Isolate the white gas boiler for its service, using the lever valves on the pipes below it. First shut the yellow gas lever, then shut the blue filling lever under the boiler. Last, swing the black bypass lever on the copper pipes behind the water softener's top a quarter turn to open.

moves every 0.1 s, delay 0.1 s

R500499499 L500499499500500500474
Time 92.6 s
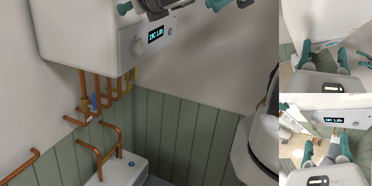C530 R549530424413550502505506600072e628468362 L499523390475529592589470534072e588488349

L498499494
L495499486
L491500477
L488500471
L487500471
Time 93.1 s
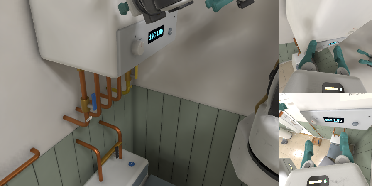C530 R549530424413550502505506600072e628468362 L497523384475529592589470534046e585486350

L490499476
L494499485
hold
hold
hold
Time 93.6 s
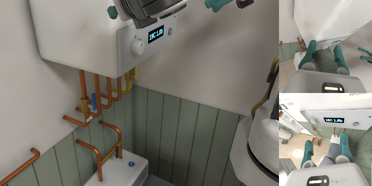C530 R548530423413550502505506600072e628468362 L493523376475529592589469534046e578483350

hold
hold
hold
L500499498
hold
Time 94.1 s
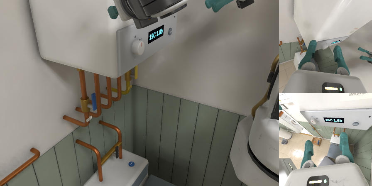C530 R549530423413550502505506600072e628468362 L493523376475530592589469534046e578483350

hold
hold
R501501499 L501500499
R501503499e500504500 L501503499e500501497
R501507499e500508500 L500507499e500506497
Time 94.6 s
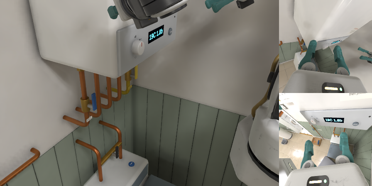C530 R549530423413550502505506600072e628468362 L493523376475529592589470534046e578483350

R500510499e500512499 L500511499e500511498
R500514499e500515499 L500514499e500516500
R500517499e500519500 L501517499e501519500
R501521499e500521500 L501521499e500522500
R501525499e500522501 L501525499e499522500
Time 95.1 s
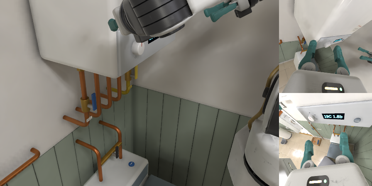C530 R549537423413550502505506600072e628474362 L493530376475530592589469534046e578488349

R501528499e499522503 L500527499e497521500
R500527499e499522503 L500526499e498522500
R500523500e500523501 L500523499e499523500
R500522500e500523500 L501523499e500523500
R501522499e500523499 L501522499e500523500
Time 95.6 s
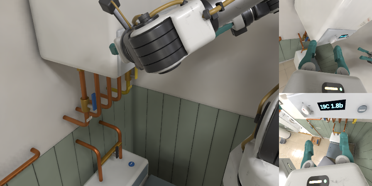C530 R549550424413550502505506600072e627485363 L493542376475529592589469534046e577499349

R501521499e500523499 L501521499e501523500
R501520499e501523499 L500521499e500523500
R500522499e500523500 L500522499e500523500
R500522499e500523499 L500522499e500523500
R500523499e500523500 L501522499e500523500
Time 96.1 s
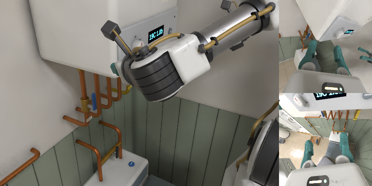C530 R549563423413550502505506600072e627498363 L493555376475529592589469534046e577512349

R501521499e500523500 L501522500e500523500
R501521499e500523499 L501522500e500523500
R501522499e500523500 L500523499e500523500
R500523499e500523500 L500522499e500523500
R500522499e500523500 L500522499e500523500
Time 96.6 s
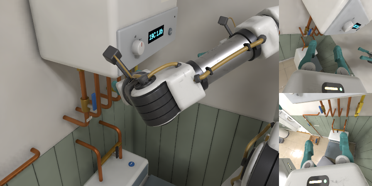C530 R549574423413550502505506600072e627510363 L493566376475529592589469534046e577524349

R500522500e500523500 L501522499e500523500
R501522499e500523500 L501523499e500523500
R501522499e500523500 L501522499e500523500
R501521499e501523499 L500521499e500523500
R500522499e500523500 L500522499e500523500
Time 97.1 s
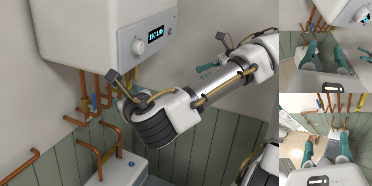C530 R549584423413550502505506600072e627519363 L493576376475529592589469534046e577533349

R500521499e500523500 L500521499e500523500
R500522500e500523500 L501522499e500523500
R501523500e500523500 L501523499e500523500
R501524499e500523501 L501524500e500523500
R501523499e500522500 L500522500e500522500
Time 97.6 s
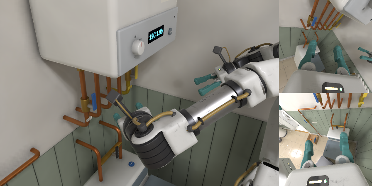C530 R549597424413550502505506600072e627532363 L493589376475529592589470534046e577546349

R500522499e500522500 L500522499e500522500
R500521499e500522499 L500521499e500523500
R500521499e500523499 L501522499e500523500
R501521500e500523500 L501521499e500523500
R501521499e500523500 L501521499e500523500
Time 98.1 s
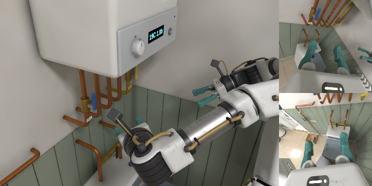C530 R549606423413550502505506600072e627541363 L493599376475529592589469534046e577555349

R500521499e501523500 L500521499e500523500
R500522499e500523500 L500522500e500523500
R500522500e500523500 L500522499e500523500
R501520500e500523498 L500520499e501524500
R500516499e502524496 L501516499e503525501
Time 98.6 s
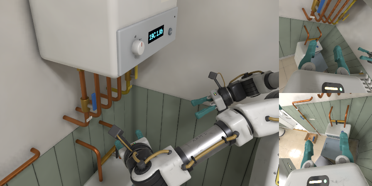C530 R549617424413550502505506600072e627553363 L493610376475529592589469534046e577567349

R500512499e502518497 L501512500e502519501
R500508499e501511499 L501508500e501511500
R501505499e500504500 L500505499e499504500
hold
hold
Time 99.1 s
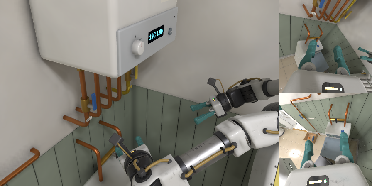C530 R549622423413550502505506600072e628560362 L493615376475530592589470534046e578575349

hold
R500500500
R497498502497502501500
R490496507491507503500
R479492515481514507500
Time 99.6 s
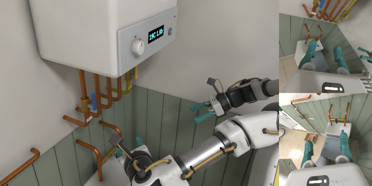C530 R548622424413549502507509599072e628560362 L493615376475529592589470534046e578575349

R467489523470522511500e483498522
R457485530458528515500e479499529
R451483536447532520500
R448481540436534526500
R450480543426535532500e484509548
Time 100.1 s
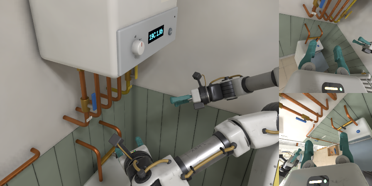C530 R526615440405529515533579552072e618560379 L493615376474530592589470534046e578575349

R456479544420533536500e490513550
R466476547416530539500e497516550
R476477545418525540500e501518546
R485478543422521540500e504518541
R493481538433517537500e506517534
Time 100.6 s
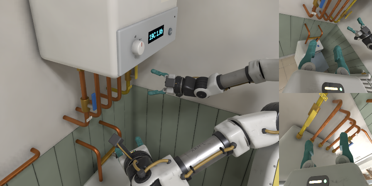C530 R510606460407506537478573435072e616566399 L493615376475530592589470534046e578575349

R498484531446513531500e506515526 L501499499
R501489522462508523500
R502493512479504513500
R501496504492502506500
hold
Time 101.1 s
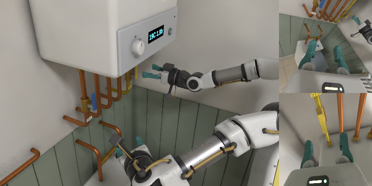C530 R509601472413500550450500413072e618573410 L493615376475530592589470534046e578575349

R500499499500500500500
R501499499
R501499499500500500474
R496500502
R489501506
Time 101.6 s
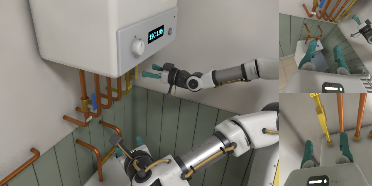C530 R509601473414500550450500414072e618573411 L493615376475530592589470534046e578575349

R481501511
R475502514
R474502515
R476502514
R482501511
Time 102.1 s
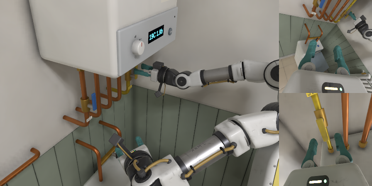C530 R498602480414500550450500414046e609581418 L493615376475530592589470534046e578575349

R488500506500500500460
R494500503500500500460
R498499501500500500460
hold
hold
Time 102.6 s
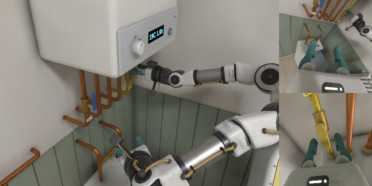C530 R494602482413500550450500413038e606584419 L493615376475530592589470534046e578575349

R500499499501500500473
hold
hold
R501499499500500500500
hold
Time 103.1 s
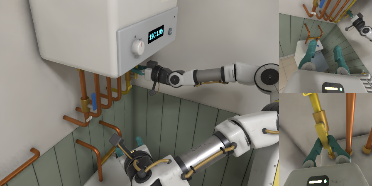C530 R494602482413500550450500413009e606584419 L493615376475530592589469534046e578575349

hold
hold
hold
R501498499
R502498498
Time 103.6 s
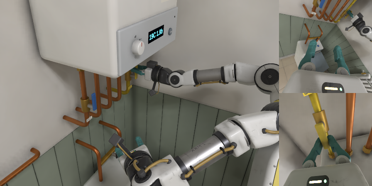C530 R494602482413500550450500413009e606584419 L493615376475530592589469534046e578575349

hold
hold
hold
R501498496506500497500 L501499499
R499498494512500493500
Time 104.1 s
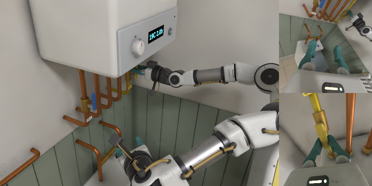C530 R494602482413500550450500413009e606583419 L493615376475530592589469534046e578575349

R498498492518500490500
R498499491520500489500
R498500491521500489500
R498500491521499488500
R498501491521499488500
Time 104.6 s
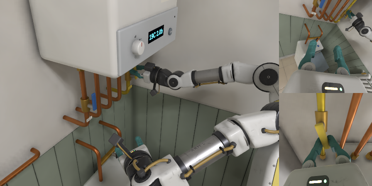C530 R492603479414500550452531418009e603581415 L493615376475530592589469534046e578575349

R498502491520500488500
R498502491520500488500
R498503492521499488500
R498503492521499488500
R498504492520499488500
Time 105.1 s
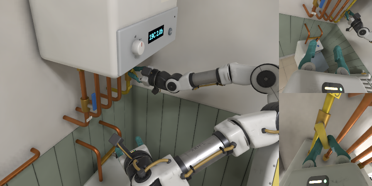C530 R491604477414500550461563433009e599579411 L493615376475530592589470534046e578575349

R499504492520500488500
R499505493521500488500
R499505493521500488500
R499506494521500488500
R499506494520500488500
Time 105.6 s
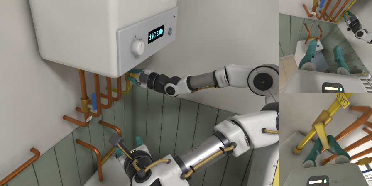C530 R490607475414499550475587458009e596578408 L493615376475530592589470534046e578575349

R500506495520500488500
R500507495520500487500
R500507495520500487500
R501507496521500487500
R501507497520500487500
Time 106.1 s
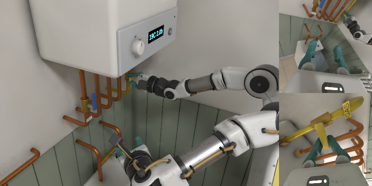C530 R489610474413499550492599487009e592578405 L493615376475530592589469534046e578575349

R501507497519500488500
R501507498518500489500e496502500
R501506498515500490500e497502500
R501507498511500492535
R501505497503500497500
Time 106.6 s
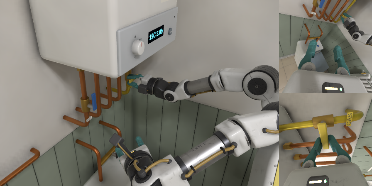C530 R489612474413499550506599513012e590579404 L493615376475529592589470534046e578574349

R501504497496500501500
R501503497495500501500
hold
hold
R501499499
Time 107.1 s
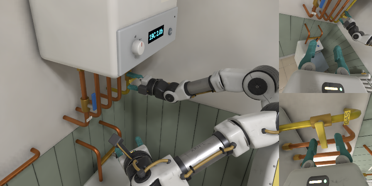C530 R489613473413500550505599509046e591579404 L493615376475530592589469534046e578575349

R501499499500500500500
hold
hold
R509499494 L500497503504499495500
R519499489 L499495508509497490500
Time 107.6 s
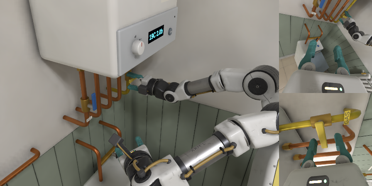C530 R489613473413500550505599509046e591579404 L493615376475529592589469534046e578575349

R531499483 L499494511512496486500
R537499479 L499494511513496485500
R540499478 L498493511513496485500
R538499478 L498493511513496485500e495491487
R531499482 L497493512513496484500e495491486
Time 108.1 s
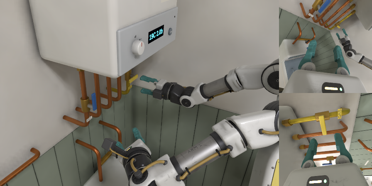C530 R507613463413500550505599509046e601568395 L491612383474515595574440530046e576571344

R523499486 L497494512513496484500e494492488
R512499492 L496494512513496485500e494493490
R505499497 L496494511513495485500e494493490
L496494511513495484500e494493489
L497494511513496484500e493493489
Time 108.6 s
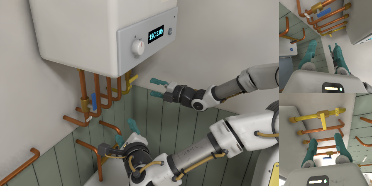C530 R513613459413500550505599509046e605566392 L489609389470502595552417518046e572567339

L496494511513496485500e492494489
L496494510513496485500e491494489
L495495510513496485500e491494489
R501499499 L495494510513496485500e489494489
L494494511513496484500e488494489
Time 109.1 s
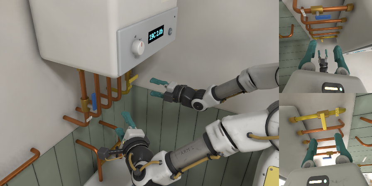C530 R513613459413500550505599509046e605566392 L487607394463491593530405503046e569564334

L494495511512496484500e487494489
L494495510512495485500e486495488
L494495510513495485500e484495487
L494495510513496484500
L493496509513496484500e484497493
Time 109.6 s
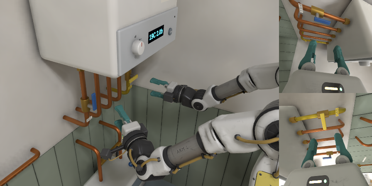C530 R513613459413500550505599509046e605566392 L483605401452482586501402481046e560561327

L493496509513496485500e490500501
L493496509513496485500e497502509
L493496510513496485500
L492496509513496484500
L491497509512496484500
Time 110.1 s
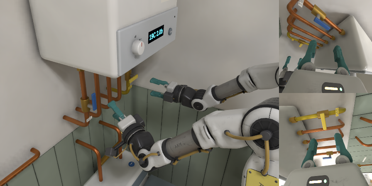C530 R513613459413500550505599509046e605566392 L480603405442479579480410461046e558562330

L491497508513496484500
L491497508513495485500
L492497508513495485500
L491497509512496485500
L491498508513496484500
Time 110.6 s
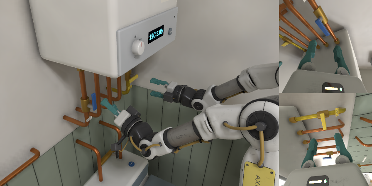C530 R513613459413500550505599509046e605566392 L475602410431480570462429441046e560564336

L490498507513496484500
L490498507513496484500
L490498507512496485500
L490499507512496485500
L490499507513496485500
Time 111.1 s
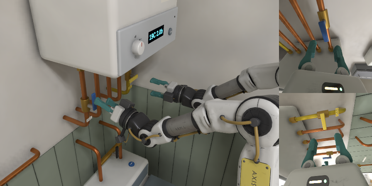C530 R513613459413500550505599509046e605566391 L469602415421486560450458424046e560566340

L489499506513496484500
L490499507513496484500
L489499506512496484500
L490499506512496485500
L489499505511496487500
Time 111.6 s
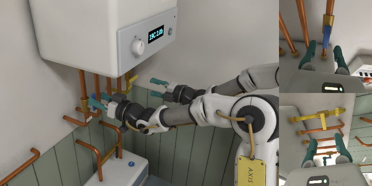C530 R513613459413500550505599509046e605566391 L463602419415497552448490415046e559567344

L490499506508497491500
L490499505504499496460
L493499503501500499460
L497499501500500500460
hold
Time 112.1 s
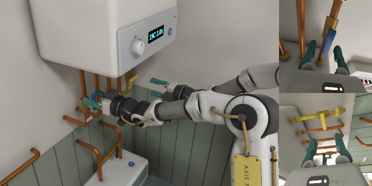C530 R513613459413500550505599509046e605566391 L459602421413500550450500413045e557569347

L501499499500500500462
hold
hold
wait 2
L500499497506500497500
L498499495512500493500
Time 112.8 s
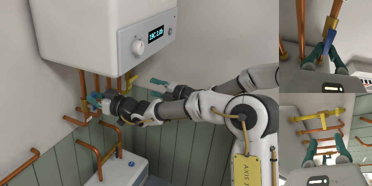C530 R513613459413500550505599509046e605566391 L459602421413500550450501413010e557569347

L497500493516500491500
L497500493518500490500
L497501492519500489500
L497501492519500489500
L497502493519500489500
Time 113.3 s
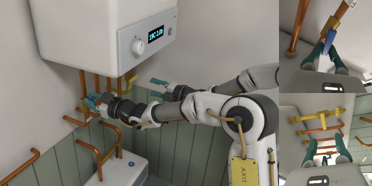C530 R513613459413500550505599509046e605566391 L458602418413500550453533418010e554568345

L497502493518500489500
L498503493519500489500
L498503494518500489500
L498504494518500489500
L498504494519500489500
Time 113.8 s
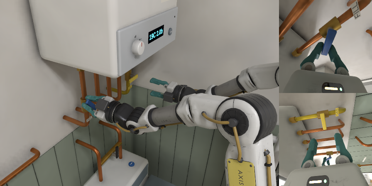C530 R513613459413500550505599509046e605566391 L456604416413500550462565434010e551566342

L498505495519500489500
L499505495519500489500
L499505496519500489500
L499505496518500489500
L499506496518500489500
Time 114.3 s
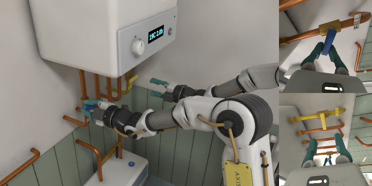C530 R513613459413500550505599509046e605566391 L455607414414500550476588459010e549566341

L499506497519500489500
L500506497519500489500
L500506498519500489500
L500506498519500489500
L501506499519500489500
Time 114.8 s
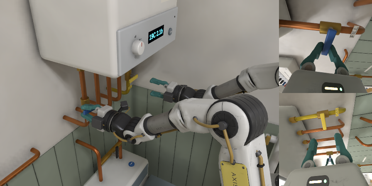C530 R513613459413500550505599509046e605566391 L454611413414500550493599489010e547567341

L501506499518500489500
L501505500516500490500
L501506500514500491500
L501506500510500493534
L501505499502500498500e502502503
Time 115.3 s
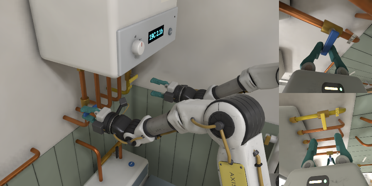C530 R513613459413500550505599509046e605566392 L454612413413499550506599514013e545567342

L500503499495500501500e504501503
L500503499494500502500
hold
hold
hold
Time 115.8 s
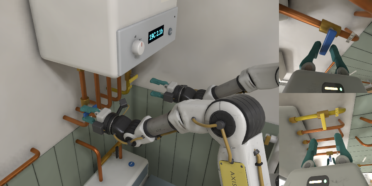C530 R513613460413500550505599509046e605566392 L454613413413500550505600509036e546568343

L502498498
hold
hold
hold
L508501495503499496500
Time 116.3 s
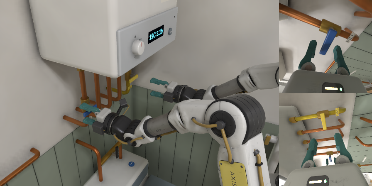C530 R513613459413500550505599509046e605566391 L454613413413500550505599509046e546567342

L518503492505497492500
L528508491508495489500
L533514494510493486500
L533522499511492485500
L530527505512492484500
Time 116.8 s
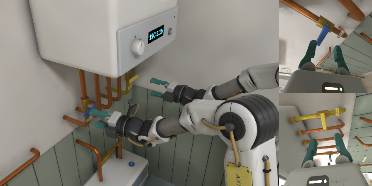C530 R513613459413500550505599509046e605566391 L465617409411509544520596522046e549565338

L526530509512493484500
L523532513511493484500
L520533515511493484500
L517533517511493485500
L514534517512493485500
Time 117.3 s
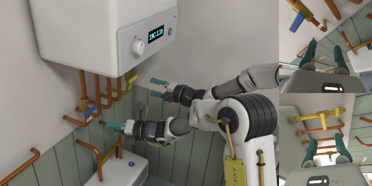C530 R513613459413500550505599509046e605566392 L476633415410525536540581543046e551567343

L512534518511493484500
L510535519511493484500
L508534520511493484500
L506534520512493485500
L505534521512493485500
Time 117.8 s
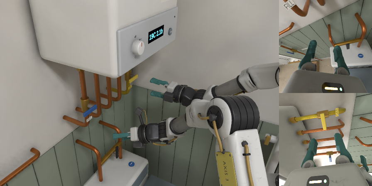C530 R513613459413500550505599509046e605566391 L482652426416544532553556564046e550576357

L503534520511493484500
L501534521511494484500
L498534520512494484500
L496534521512494485500
L493533520512493485500e485526516
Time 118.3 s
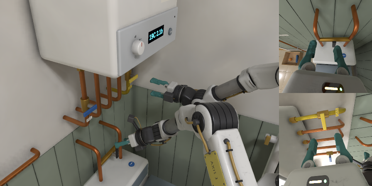C530 R513613459413500550505599509046e605566391 L482668436425558532556530578046e545585364

L490533520512493485500e483528514
L488531518511494485500
L487527516510495486500
L487519511507497491500
L490512506504499496460
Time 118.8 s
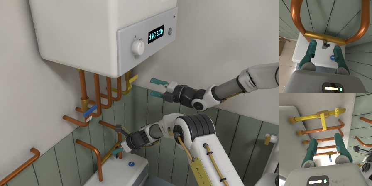C530 R513613460413500550505599509046e605566391 L477684446437569535550502587046e536598370

L494506502501500500460
L498502501500501501460
L500499500500501501460
L500498499500500500476
L500498499
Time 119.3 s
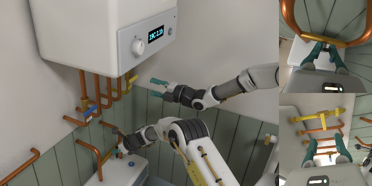C530 R513613460413500550505599509046e605565391 L475686447438569536550500587016e533602371

hold
hold
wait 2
L501498500496500505500
L502498502492500511500
L503498504489501515500
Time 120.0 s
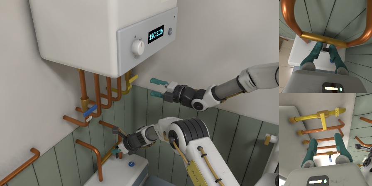C530 R513613459413500550505599509046e605566391 L475686447433567532549507587016e534604373

L503498506487502516500
L504499508486503517500
R501500500 L504499509486503517500
L504500509487504517500
L504500509487504516500
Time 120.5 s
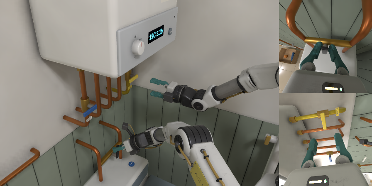C530 R513613459413500550505599509046e605566391 L475686448419555522546536581016e539612376

L504501509487505517500
L504502510487506516500
L504502510487506516500
L504503510487506516500
L504503510486507515500
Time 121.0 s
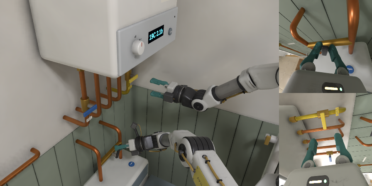C530 R513613459413500550505599509046e605566392 L477687451408534517537566566016e543626379

L504504510486508515500
L504505509486508514500
L503505509486509514500
L503506509485509513500
L503507509484509513500
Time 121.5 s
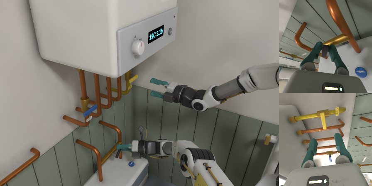C530 R513613459413500550505599509046e605566392 L478689453404518521526585546016e545635379

L503507509484509512500
L503508508484509512500
L503508508484510511500
L502509507483510511500
L502509507483510510500
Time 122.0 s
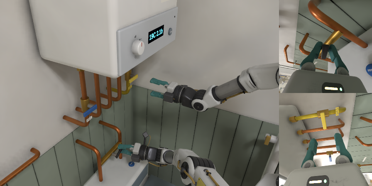C530 R513613459413500550505599509046e605566392 L478691455405504530511597521015e546643378

L502510506482510510500
L502510505482509509500e506505500
L502510504481509509500
L503510503482508508500
L503509503483507507500
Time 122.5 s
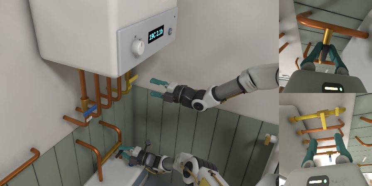C530 R513613459413500550505599509046e605566392 L479694456410498543495600493012e548645378

L503510502484506506500
R500500502 L503510502488505504533
L503509502496501500500
L503507502502498497500
L503506502503497497500
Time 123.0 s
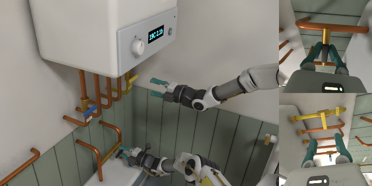C530 R513613459413500550505599509046e605566392 L479694456412498547490598486014e549644378

L503506502500499498500
hold
R502498497 L501499498
hold
hold
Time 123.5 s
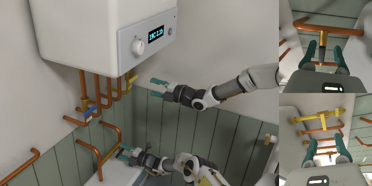C530 R513613459413500550505599509046e605566391 L479696457411499546492599486046e549645378

hold
L500499499
R500499499
hold
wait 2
L510499494504500498500
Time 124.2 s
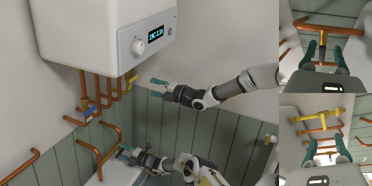C530 R513613460413500550505599509046e605566391 L479696457411499546492599486046e549645378

L521498488509500495500
L532494483513500493500
L537490480516500491500
L539487478517499491500e534468501
L538485478517499491500
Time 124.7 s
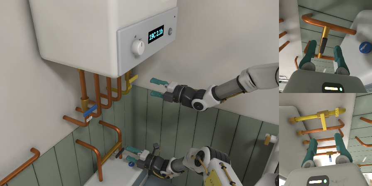C530 R513613460413500550505599509046e605566391 L492694450412500547502600503046e562632380

L531485482514499492500
L522487487511499494500
L512492492506499497500
hold
hold
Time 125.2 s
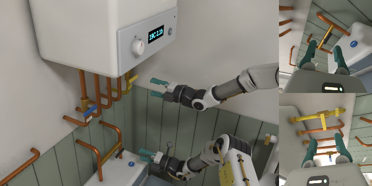C530 R513613460413500550505599509046e605566391 L503689443411501546512597521046e569623379

hold
R500499498
hold
hold
hold
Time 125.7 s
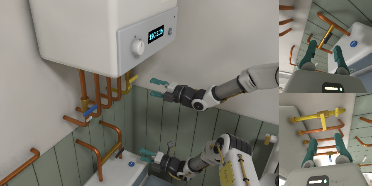C530 R513613460413500550505599509046e605566391 L503689443411501546512597521046e569623379

hold
hold
hold
hold
hold
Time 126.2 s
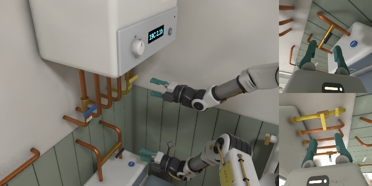C530 R513613460413500550505599509046e605566391 L503689443411501546512597521046e569623379

done
